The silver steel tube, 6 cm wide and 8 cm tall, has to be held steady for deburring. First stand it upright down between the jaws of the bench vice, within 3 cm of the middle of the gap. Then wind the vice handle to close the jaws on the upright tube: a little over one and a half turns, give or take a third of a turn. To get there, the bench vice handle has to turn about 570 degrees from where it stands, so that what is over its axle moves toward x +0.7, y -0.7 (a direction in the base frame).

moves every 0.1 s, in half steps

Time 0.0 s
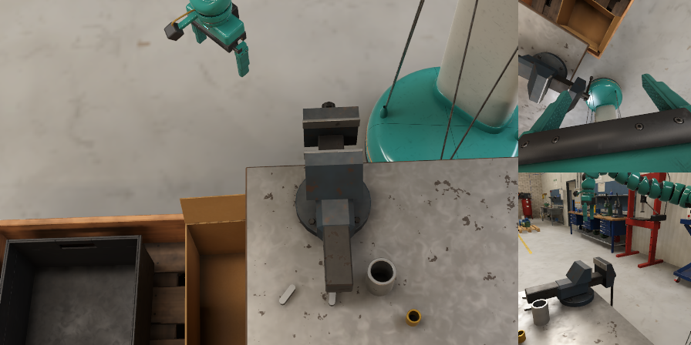C563 R461794460500600500429500571110e487737507

R504498500
R513500490498498501500
R526504474494496501500
R545508455490492504500
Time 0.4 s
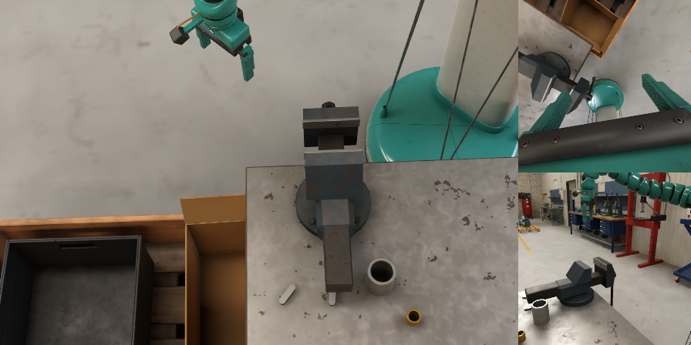C563 R464795456500600497428502569110e489738506

R561512439486488504500
R571514425484484505500
R575516420483484506500
R577516419483484506500
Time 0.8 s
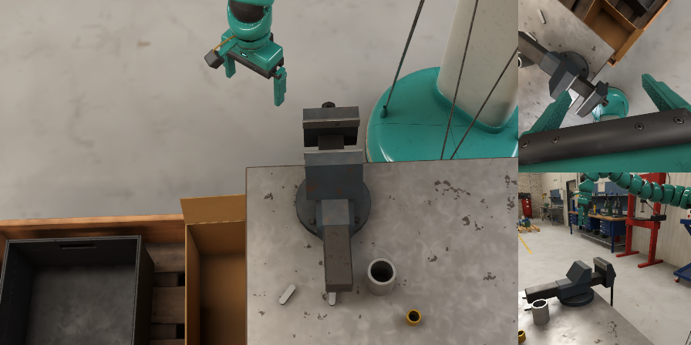C563 R479799441497599486420506560110e497743502

R578516421483484506500
R573514424483486506500
R564512432485488507500
R557510436485488507500
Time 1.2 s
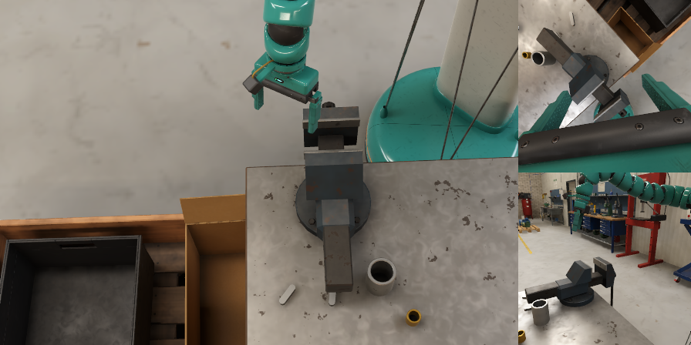C563 R493802425494597476415508551110e506746496

R562510433484488508500
R569512426484488508500e577594445
R579518415482486509500e585586443
R586524411483486511500e584562445
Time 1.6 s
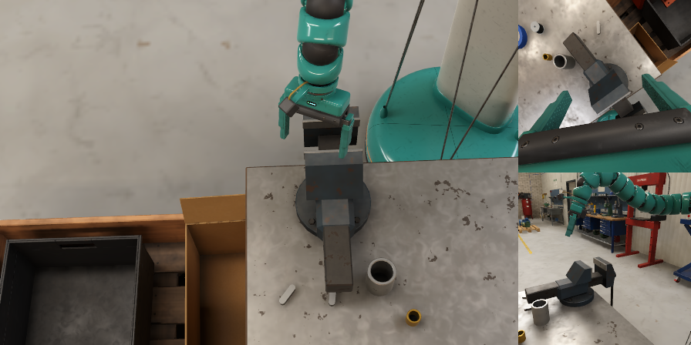C563 R507805410493593465410509542110e519758487

R582520416484486512500e579550446
R574514421484488512500e580550448
R575516420486488511500e582550447
R577518419487490513500e576538448
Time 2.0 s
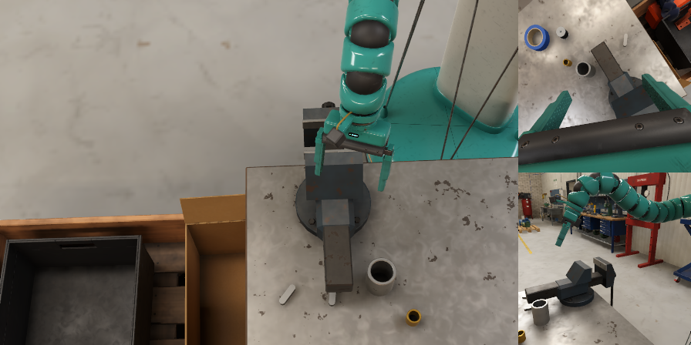C563 R522808393489589455406505533110e536768475

R574516421487490513500e561522458
R571514425487490513500e544504465
R557510441489492509500e531498474
R545508458493494507500
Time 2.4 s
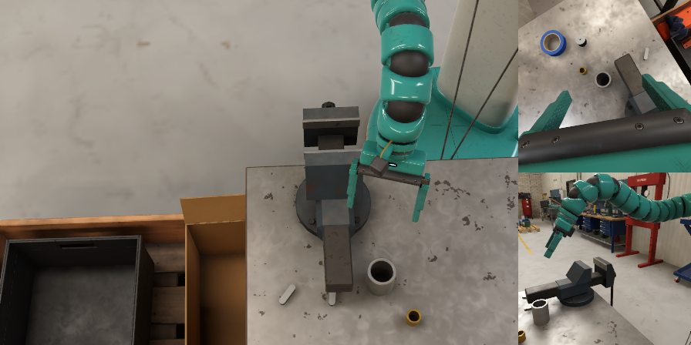C563 R536811379486584448404501526110e546770468

R523502476
hold
R503498501497500499500
hold
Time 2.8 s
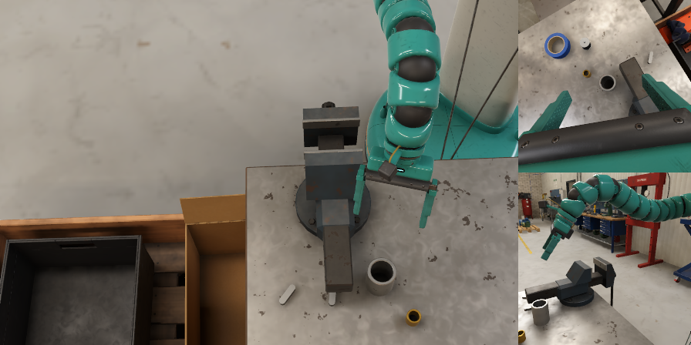C563 R538812377486583446403501526110e548770466

hold
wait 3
R504498502
hold
hold
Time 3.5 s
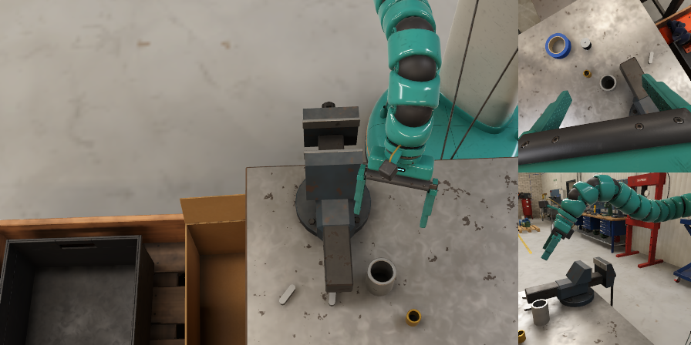C563 R538812377486583446403501526110e548770466

hold
R501500502
R503508501e499508498
R503522501e499520498
R503534501e499532498
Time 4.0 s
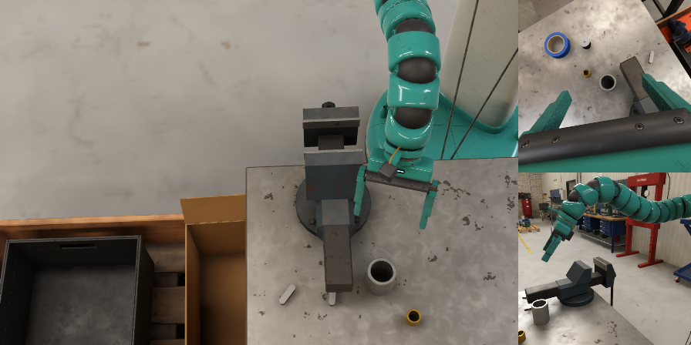C563 R538814377486583446403501526110e548772466

R501544502e497540499
R501540502e497540499
R501538502e497540499
R503538501e499540498
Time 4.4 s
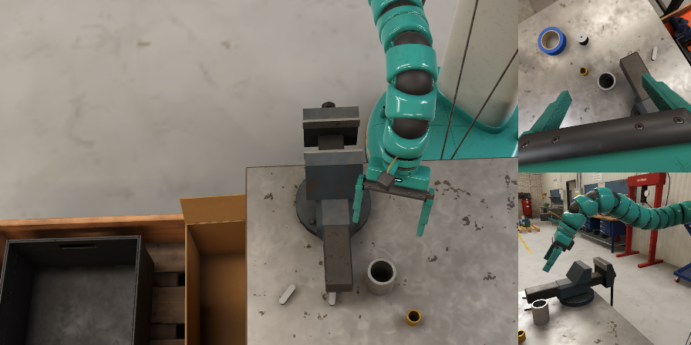C563 R538823377486583446403500526110e548781467

R503536501e499538498
R503536501e499538498
R501536502e496538498
R501542502e497542499
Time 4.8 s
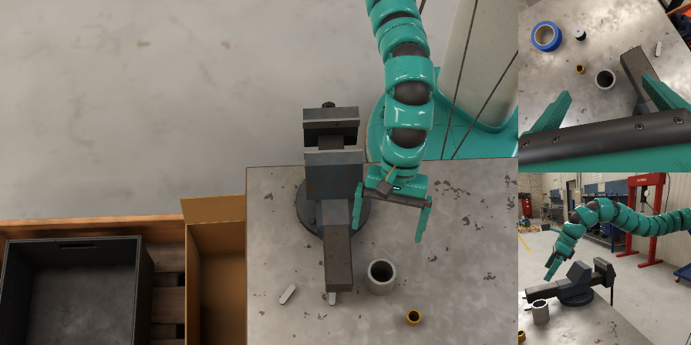C563 R538831377486583446403500526110e548789467

R501542502e497542499
R503540501e499540498
R503536501e499538498
R503536501e499538498
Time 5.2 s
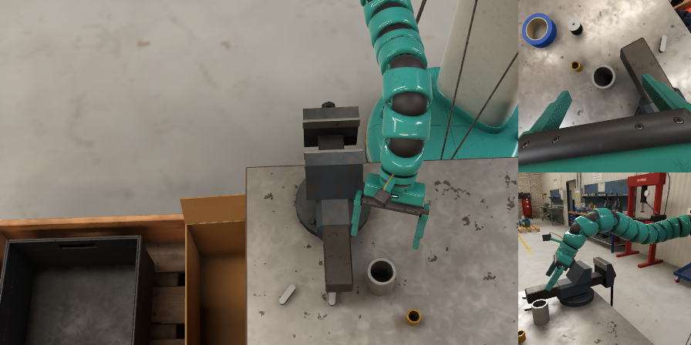C563 R538840377486583446403500526110e548798467

R501536502e499540498
R501536502e498540497
R503532501e499536498
R503522501e498526497
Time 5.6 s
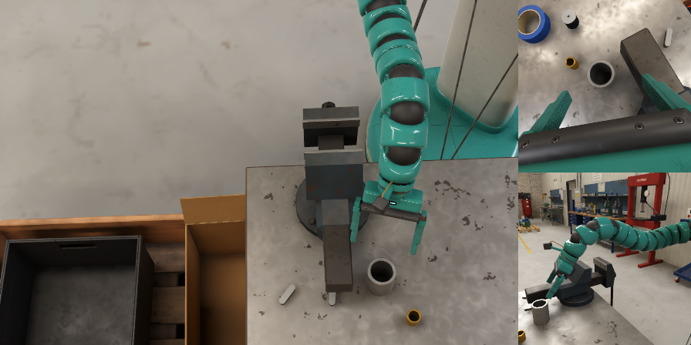C563 R538848377486583446403501526110e548806466

Re500514500
hold
hold
hold
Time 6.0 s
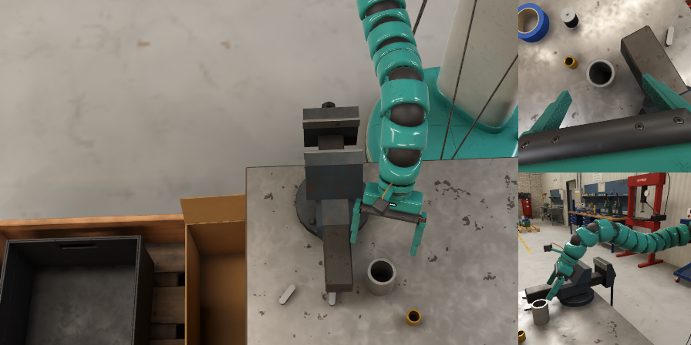C563 R538849377486583446403500526110e548808466

hold
hold
R507508496500500500468
R511518488
R510524482
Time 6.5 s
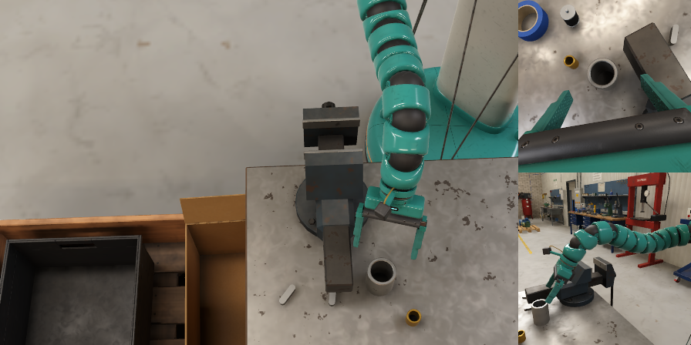C563 R539852375486583446403501526095e548808465

R506526480
R501532478
R500540477
R493542474
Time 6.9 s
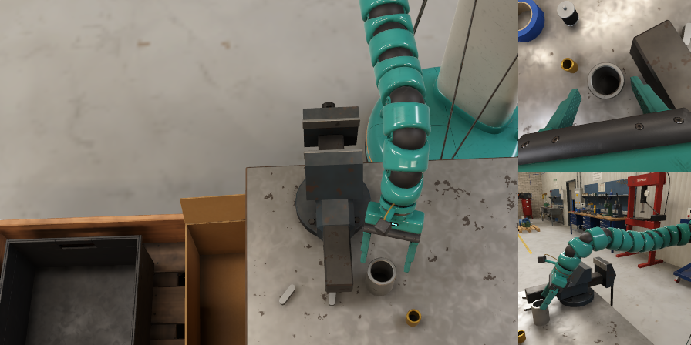C563 R539860370486583446403500526078e548808461

R494540475
R495534477
R497530483
R499516491
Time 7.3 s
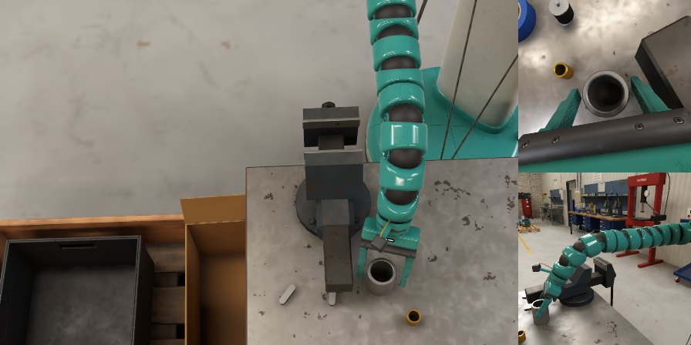C563 R537867365486583446403501526078e548806456

hold
hold
R499498503501500502460
R499498503501500502460
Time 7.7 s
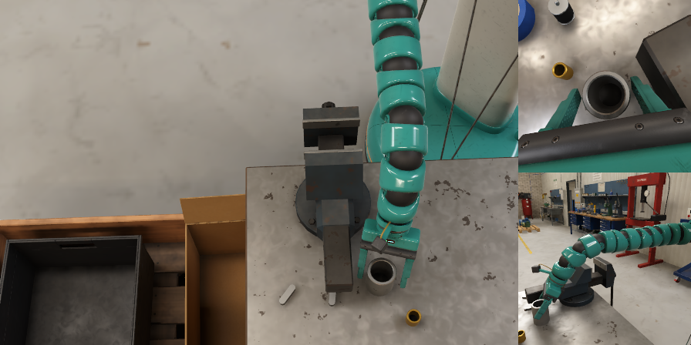C563 R537867365486583446403500526078e549806455

R501498502500500500460
R501498502
R503498501498500501460
R501498502498500501490
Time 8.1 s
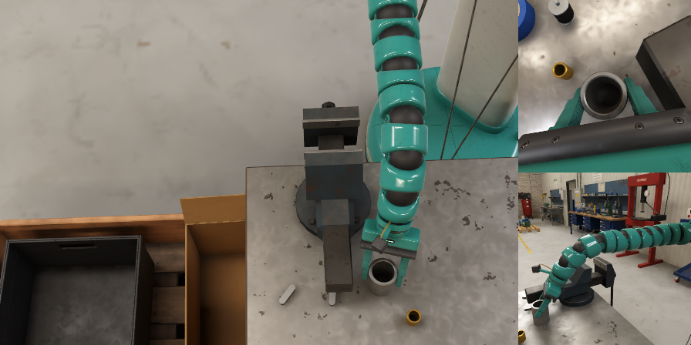C563 R537867365486583446403500526059e549806455

R501498502500500500490
R501498502500500500490
hold
hold
hold
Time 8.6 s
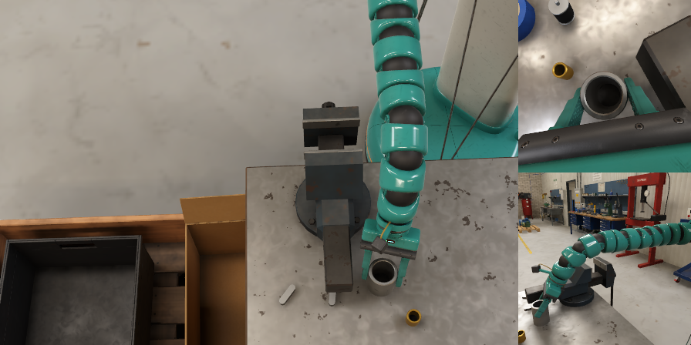C563 R537867365486583446403500526059e549806455

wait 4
R499496503
hold
hold
R501494502
R501486502e499488498
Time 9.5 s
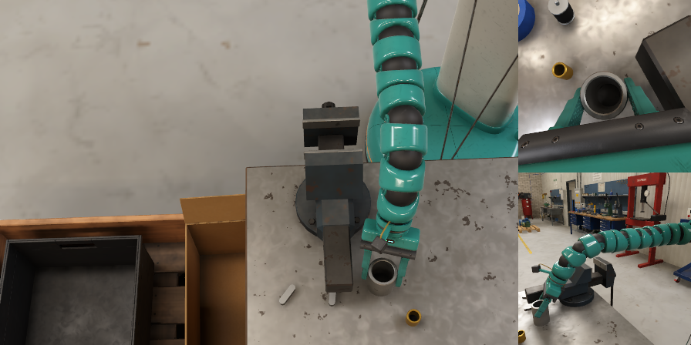C563 R537867365486583446403500526059e549806455

R501474502e500478500
R501460502e500466500
R502450503e500458500
R502436503e498448501
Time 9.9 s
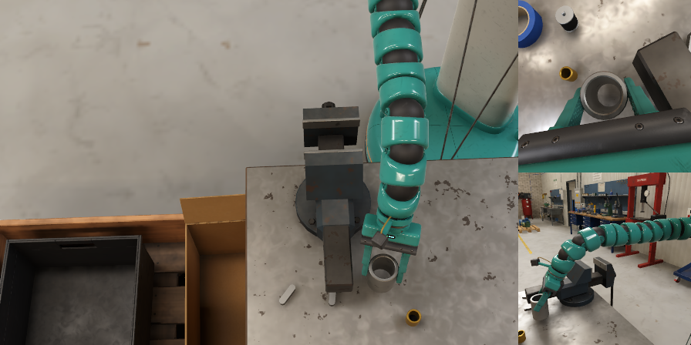C563 R537859365486583446403500526059e549799456

R502434503e498446501
R502446503e500452500
R504452502e502456499
R504452502e502456499
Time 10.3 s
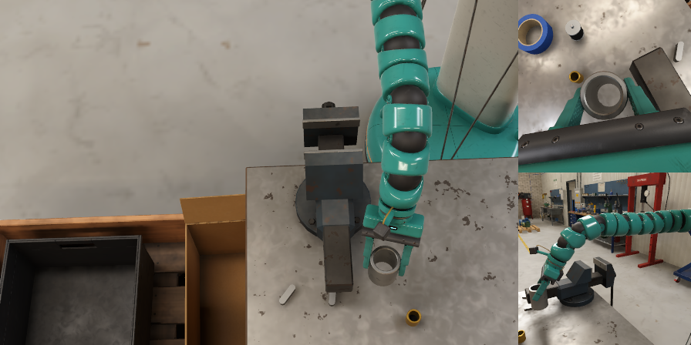C563 R537848365486583446403500526059e548789456

R504446502e499450498
R502448503e499450498
R501448502e501450497
R502450503e499454498
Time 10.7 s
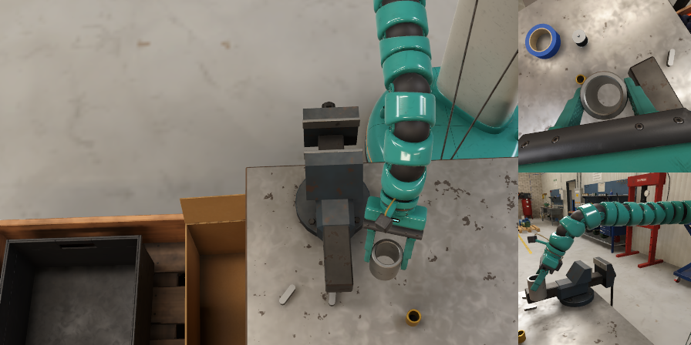C563 R537839365486583446403500526059e549779456

R502446503e500452500
R500446504e499452498
R502446503e499450498
R502450503e499452498
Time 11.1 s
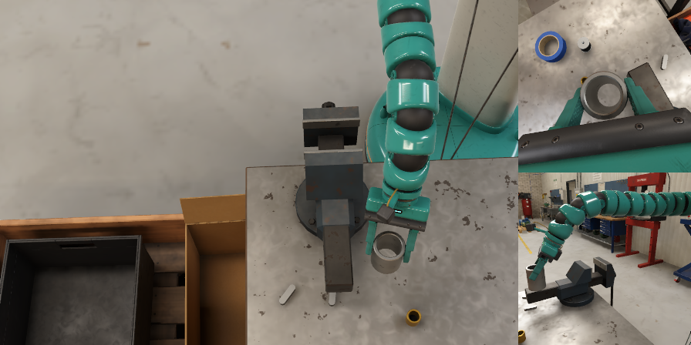C563 R537829365486583446403500526059e548769456

R501448502e502452499
R502450503e499454498
R502452503e500456500
R502458503e499462498
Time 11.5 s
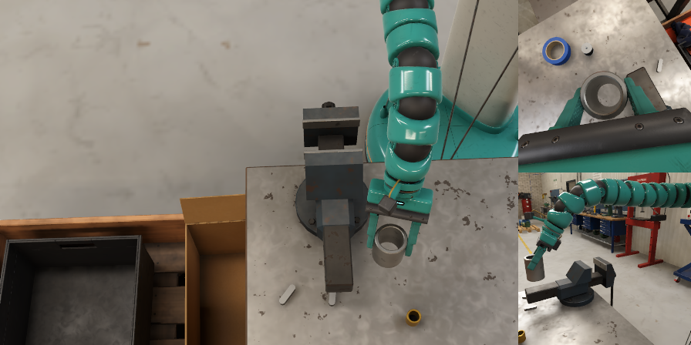C563 R537820365486583446403500526059e548760456

R502468503e501468497
R502480503e499478498
hold
hold
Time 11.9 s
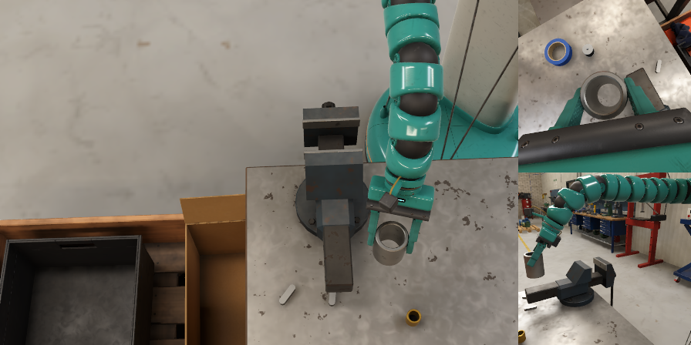C563 R537817365486583446403500526059e549756456

hold
hold
hold
R497494521
R490494541498498501500
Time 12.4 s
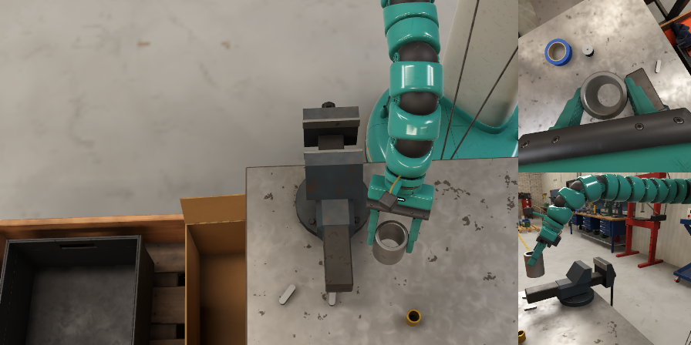C563 R537817367486583446403500526059e548756457

R482494558
R480496567500496500500
R482494563
R488494545500498500500
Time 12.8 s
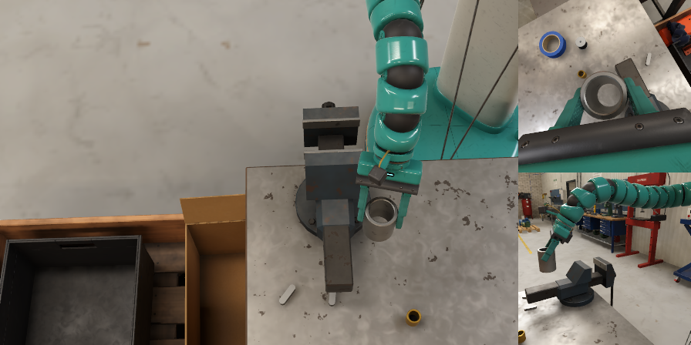C563 R533816379486583445403500524059e541761470

R495498529e493514526
R496500524502498499500
R496496524500498500500
R498492520498496501500e499516517
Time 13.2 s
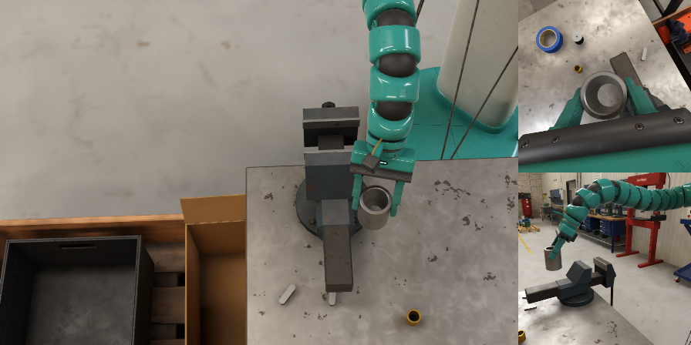C563 R531817384487583446403500523059e539763475

R503490517e518534510
R498496523e533550508
R495496522e536544508
R494500525e536536508
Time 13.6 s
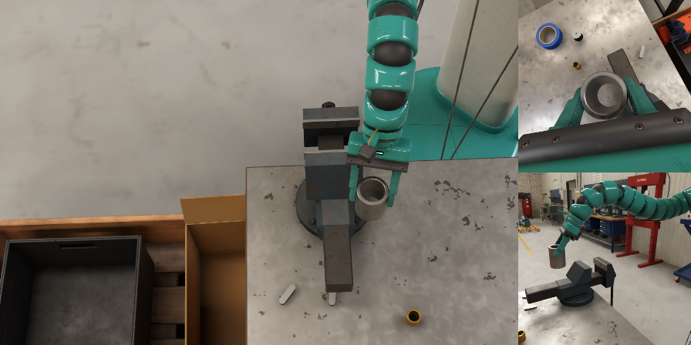C563 R530816388488583445402500521059e545771478

R494498532e546536506
R489500547500498500500e556540510
R486500553e555534513
R485502559501498502500e548526513
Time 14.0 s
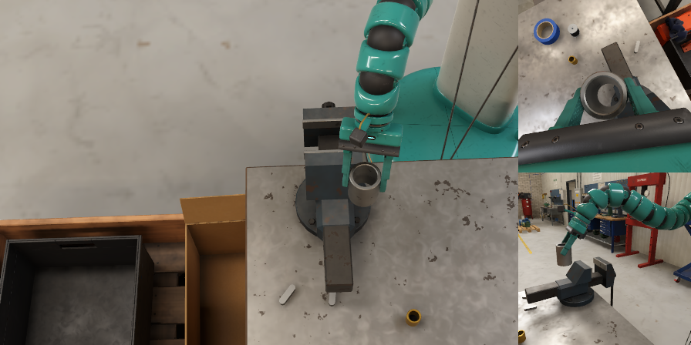C563 R527816397490583445402501520059e556779481

R483500567501496502500e545518519
R481504580501496502500
R478504582501496502500
R479510584
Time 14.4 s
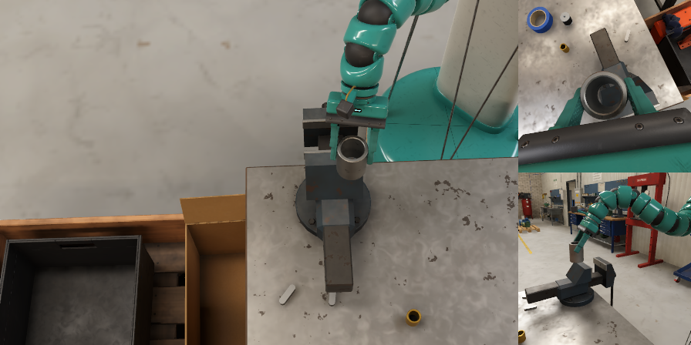C563 R522817413491583444401501517059e565781486

R478506582501496502500
R477506585501494502500
R479504579
R484502562501496502500e481546512
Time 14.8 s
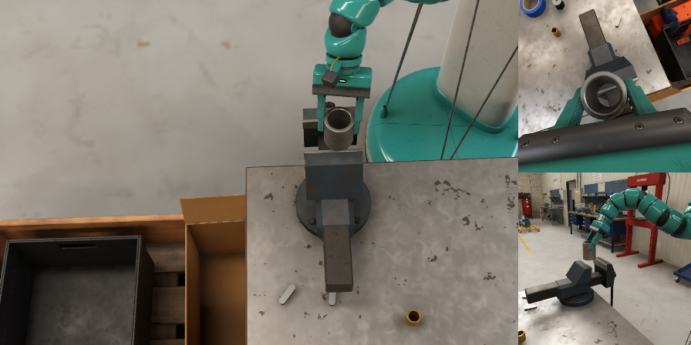C563 R517819431493583445401501514059e568782491

R492498536e478546507
R497494514499498503500e488522503
Re498502501
R504494500
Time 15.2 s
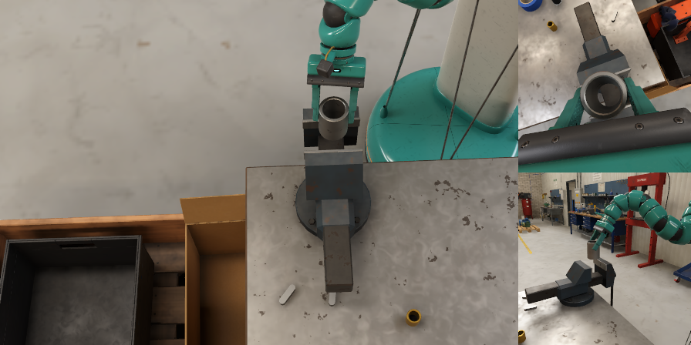C563 R515820435493583445401500513059e565788492

hold
hold
hold
R503514501
R503538501
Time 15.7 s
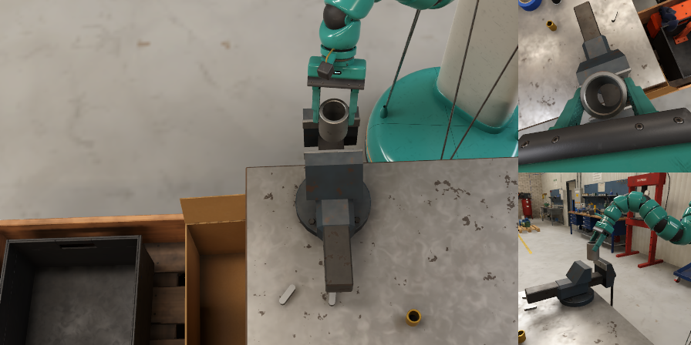C563 R515822435493583444401500513059e565789492

R504556502
R505562504
R503562505
R505558504e497544518
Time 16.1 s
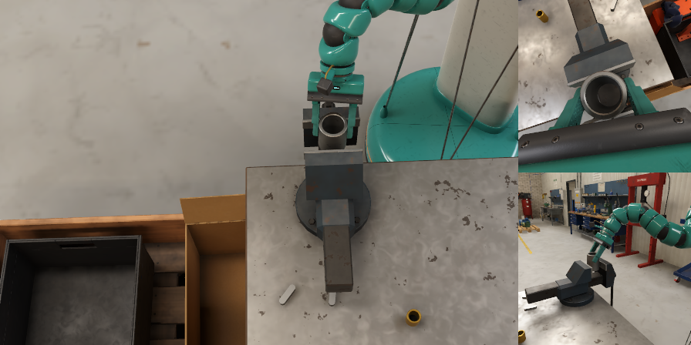C563 R515836435493583444401500513059e566797496

R505544504e495538515
R504532502500500500521
R506514501
R504502502
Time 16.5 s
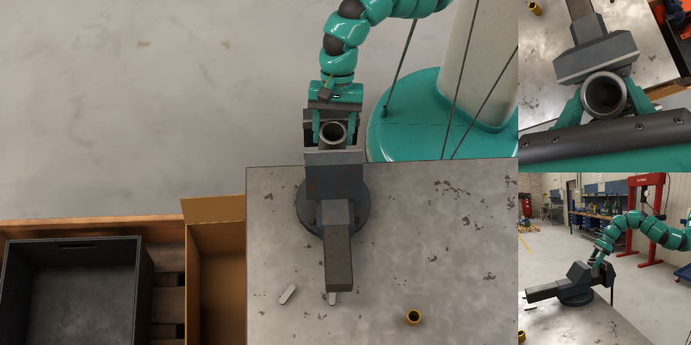C563 R515843435493583444401500513059e566803499

hold
hold
hold
hold
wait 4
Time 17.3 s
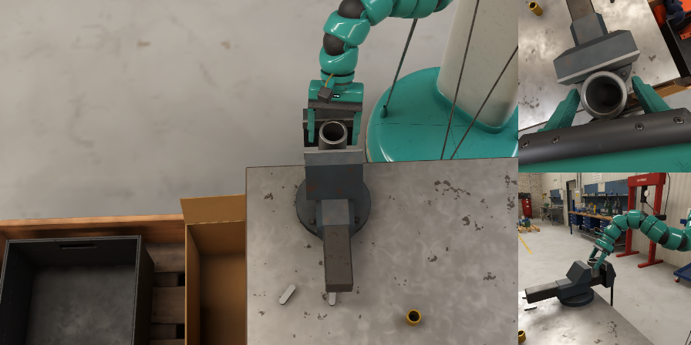C563 R515842435493583444401500513080e566803499

R503500498
hold
hold
hold
R504474507
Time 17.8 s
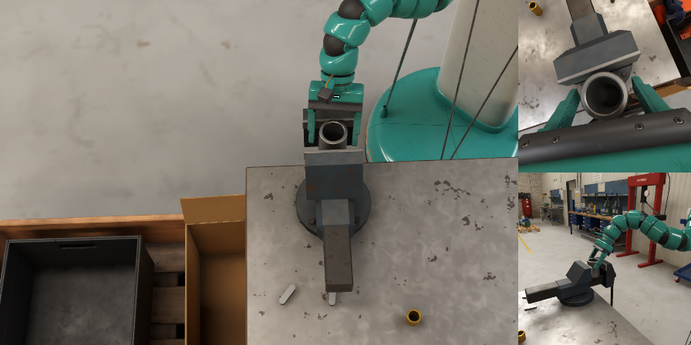C563 R515843435493583444401500513080e566803498

R503452517498500501488
R494434532494498501500
R485432544485498502461e503464508
R474452554475496501500e502476527
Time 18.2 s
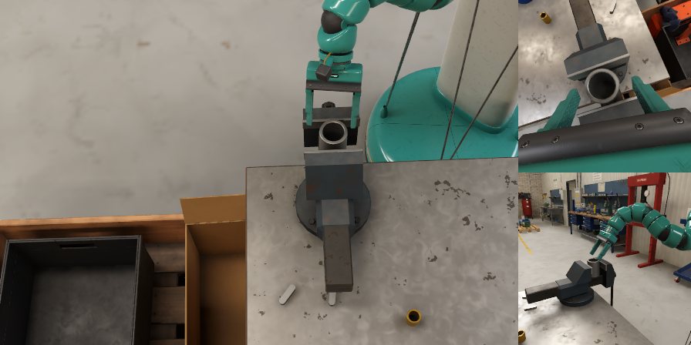C563 R514830441493579440401500512080e567798499

R467482561467494504460e487514548
R459500563463494504460e471546563
R459508563463494504464e463560570
R463518554464494503500e461566566
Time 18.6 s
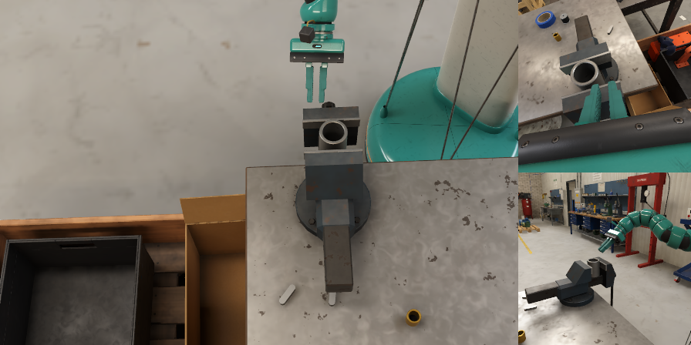C563 R506829454494561421400500508003e562805511

R465526546466494502500e464566563
R468536539469494503495e465566557
R469544533473496502500e466566552
R470552528475496501500e465570550
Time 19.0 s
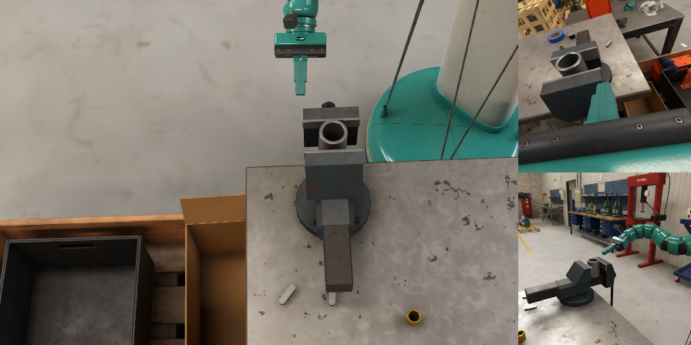C563 R498837462497541409400500504000e555819523

R471564525475496501500e464578555
R472580520475494501500e463580558
R475592513477496500500
R485598502484498501500
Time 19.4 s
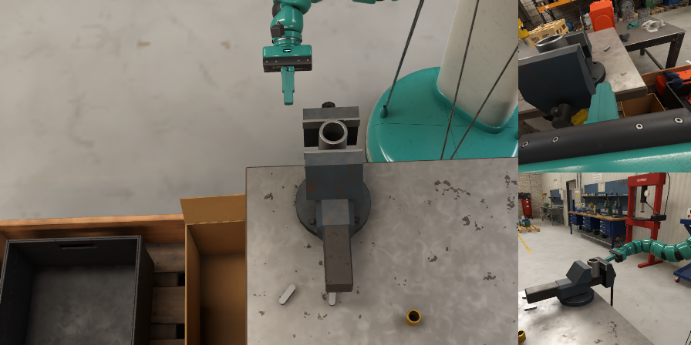C563 R492853465500523403400500500000e546835534

R499604491490498499500
R514606484496500500500
R532604483498500501500
R558594487
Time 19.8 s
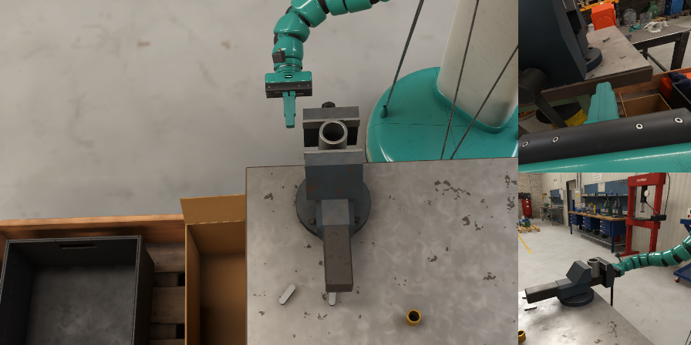C563 R493875462501516401400501499000e543844540

R568578493
R562558497
R540538496
R520518497
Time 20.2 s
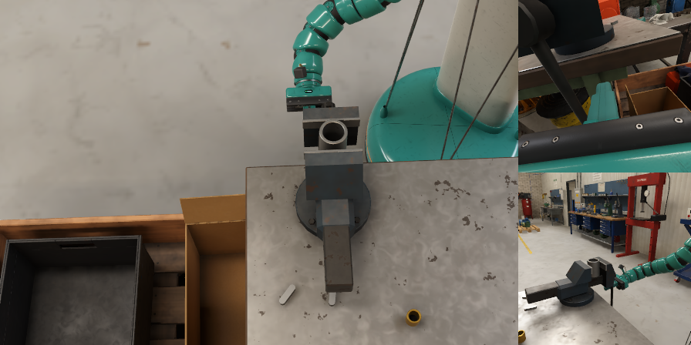C563 R505888461501517401400500499000e550849541

hold
hold
R522504501
R545508500
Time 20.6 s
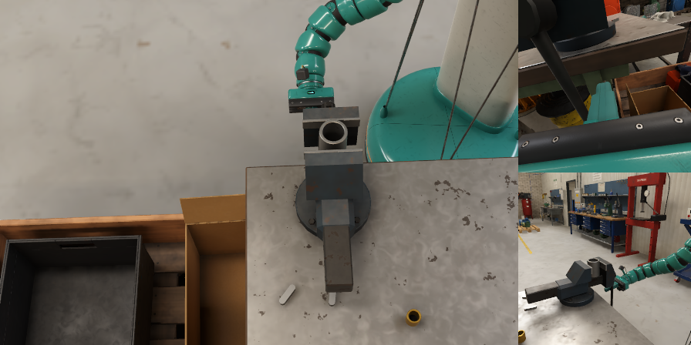C563 R507889461501517402400500499000e551849541

R574506498
R595498497
R606482496
R610462491
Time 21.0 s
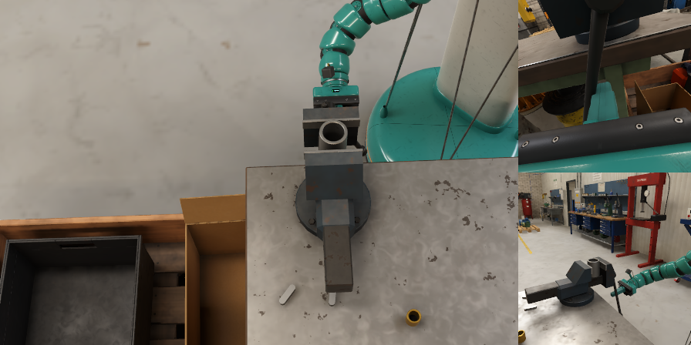C563 R523888462500518402400500500000e570848538

R601438492e606456467
R586422491e595442467
R563406491e570434473
R542396492e549428481
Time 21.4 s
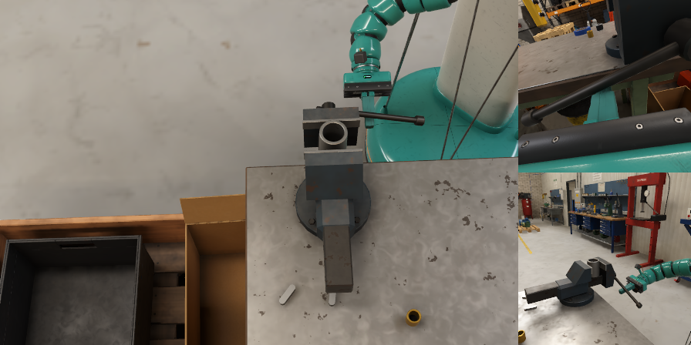C563 R540872462500519402400500500000e589837533

R517394494
R497394495
R474398495e488466507
R451400493e468494517
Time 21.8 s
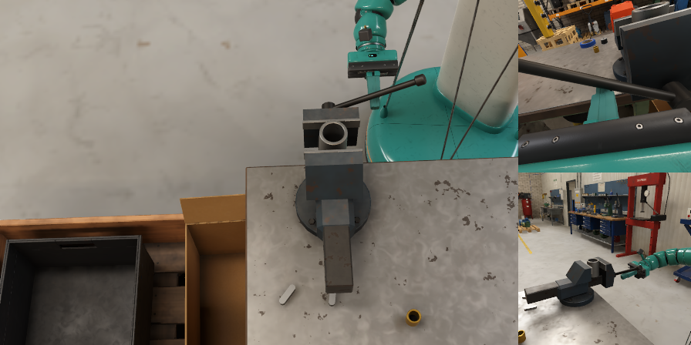C563 R540852462501519402400500500000e592825533

R429410492e439512507
R413426493496500500500e419514494
R400450494e402510479
R391472495
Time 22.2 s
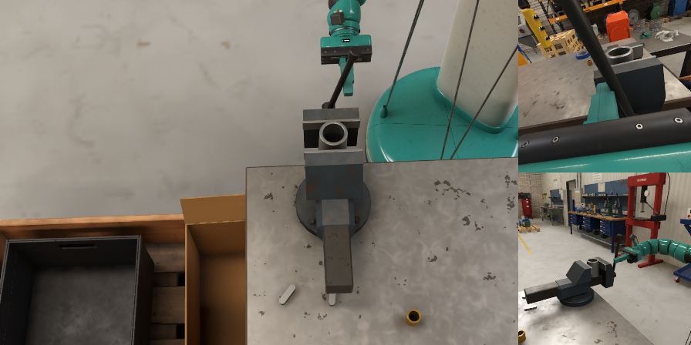C563 R522837462500518402400501500000e577827532

R388496494
R391520495
R401546500
R413566500
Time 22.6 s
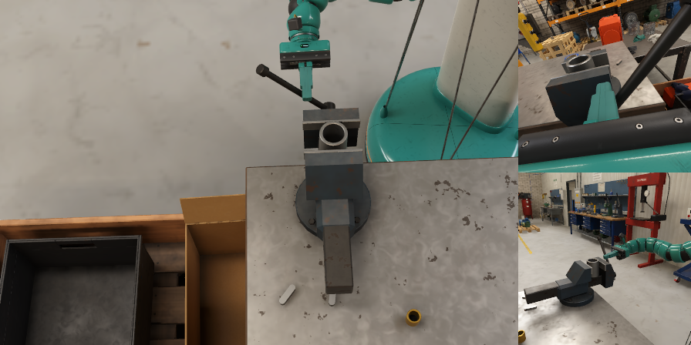C563 R500841461501517401400500499000e554831530

R434584501
R452598502
R479608504
R500610504
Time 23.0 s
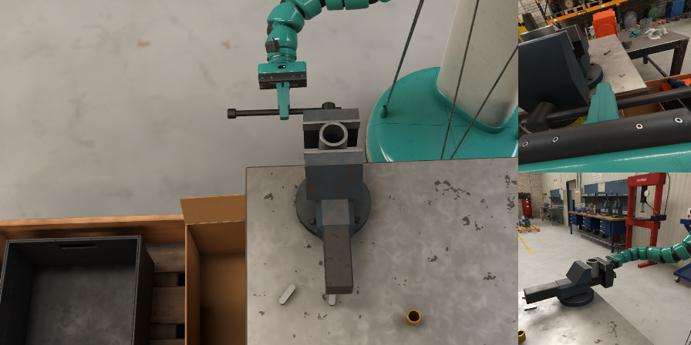C563 R489861460501516401400500499000e541840537

R526606505
R549602503
R573588500
R588574502
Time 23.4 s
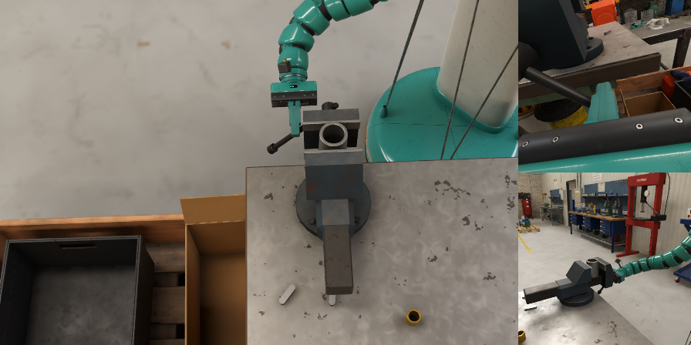C563 R497882461501516401400500499000e544847541

R602552500
R609530501
R614506497
R614484495
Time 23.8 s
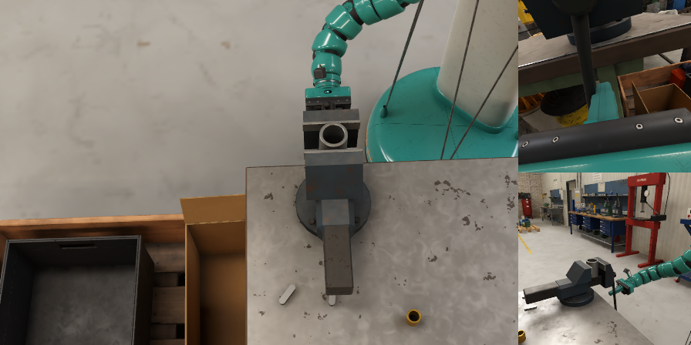C563 R519889462500517401400500500000e564850540

R608458492e613466470
R599436493
R580418493
R561404493
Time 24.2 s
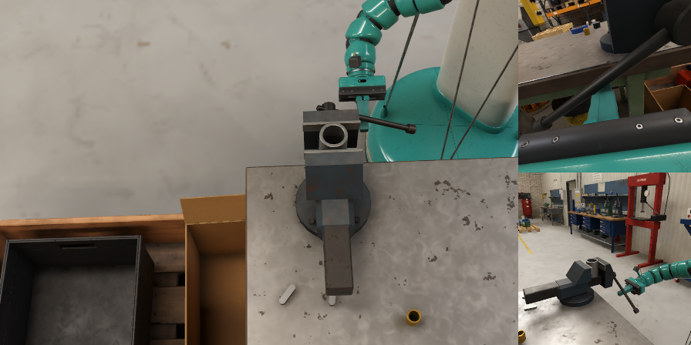C563 R538877462500518402400500500000e587840535

R538396493
R516394492
R491394496e504452502
R469394496e483476515
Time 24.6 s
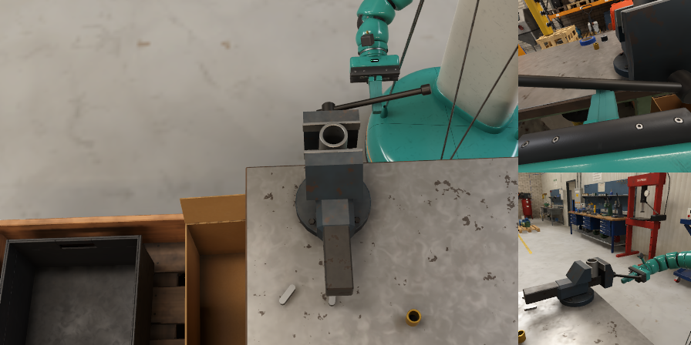C563 R542856462500519402400500500000e594828533

R446400493e459492509
R428410493
R409430493
R397450493
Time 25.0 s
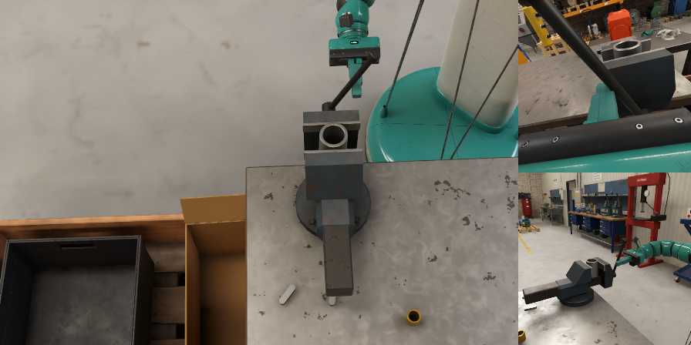C563 R527839462501518402400500500000e582826532

R390474493
R388496494
R391524495
R400546501
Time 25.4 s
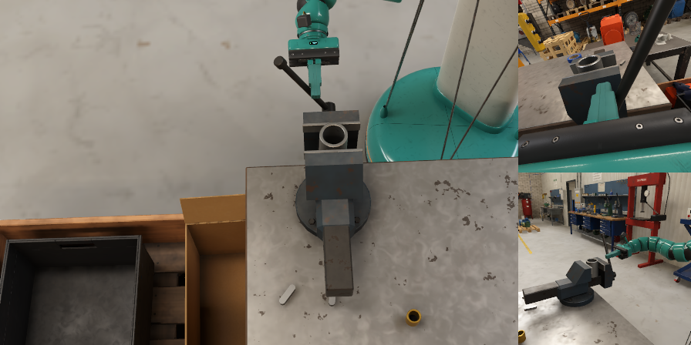C563 R505839461501517401400500499000e559828528

R416568501
R433580502
R457582503
R474572504
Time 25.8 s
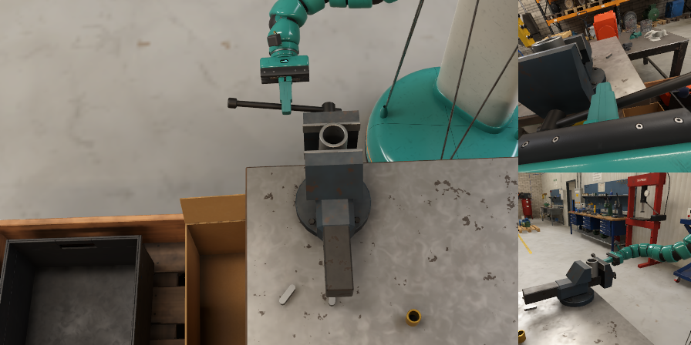C563 R490855460501516401400500499000e543836533

R492560503
R498548504
R499534503
hold
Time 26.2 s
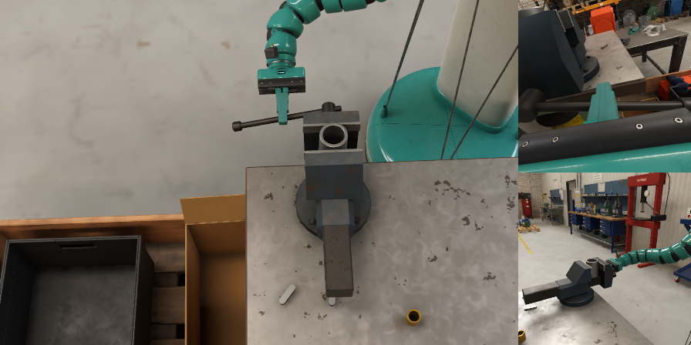C563 R488866461501517401400500500000e540841537

hold
hold
hold
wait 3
R503498498
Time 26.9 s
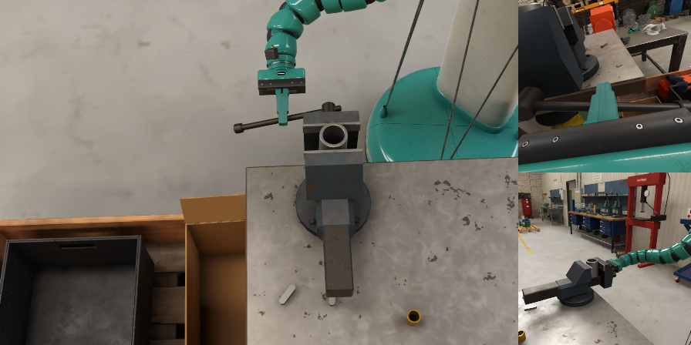C563 R488866461500517401400500500000e540841537

hold
hold
hold
R503488517
R502478537500500500513
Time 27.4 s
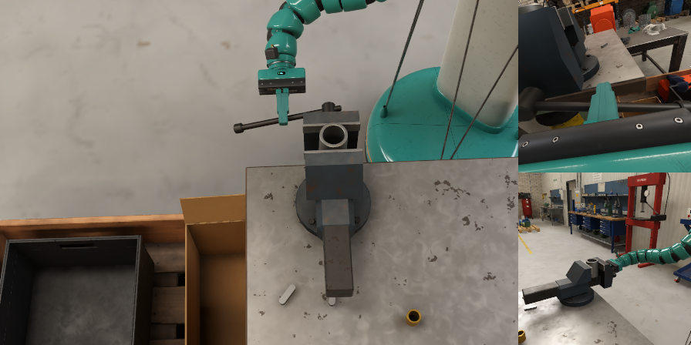C563 R488865462500517402400500500000e541840537

R502468560
R498460577500500500540
R501458584498498501540
R501462584498498501540e501506551
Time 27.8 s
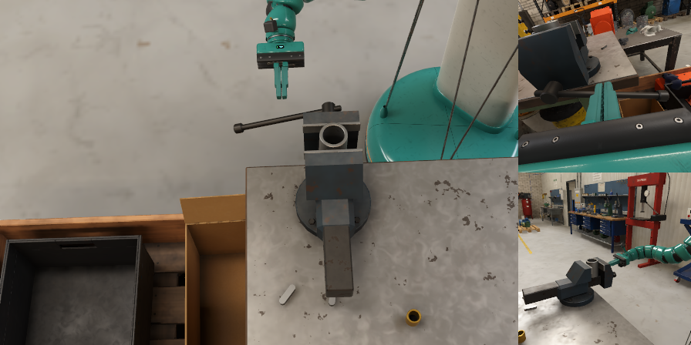C563 R488858477500518402400500500012e543839543

R503470566498498501540e500514557
R504478547500498500540e497512549
R503488524499498498540e498508527
R503494508498500501537
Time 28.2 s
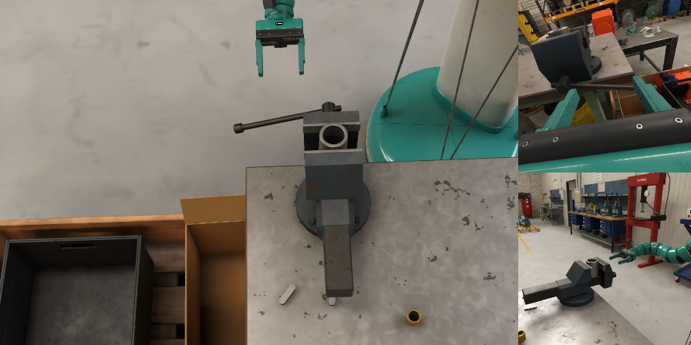C563 R488854488500518402400500500092e543842552

R502498499498500501500
R503498498
hold
hold
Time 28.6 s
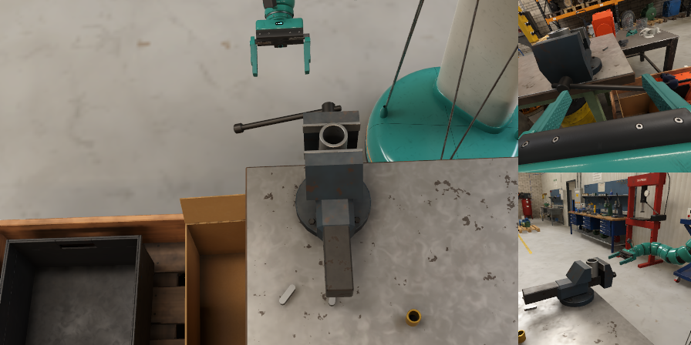C563 R488853488500517402400500500110e543842552

hold
hold
hold
hold
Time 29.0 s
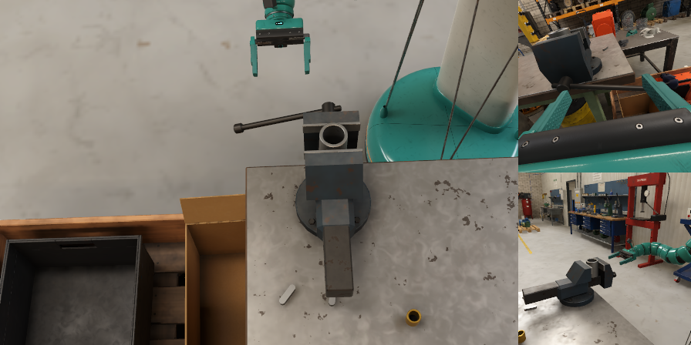C563 R488853488500517401400500500110e543842552

hold
hold
hold
hold
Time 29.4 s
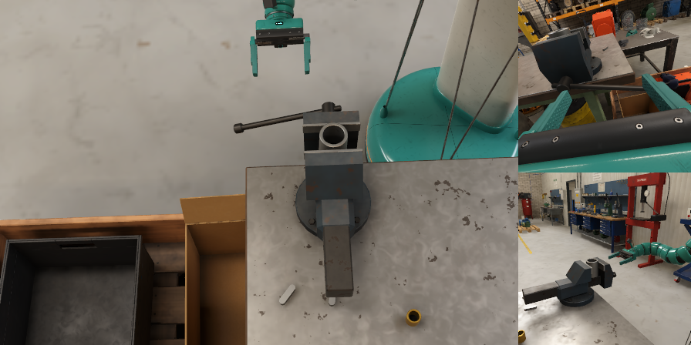C563 R488853488500517401400500500110e543842552

done
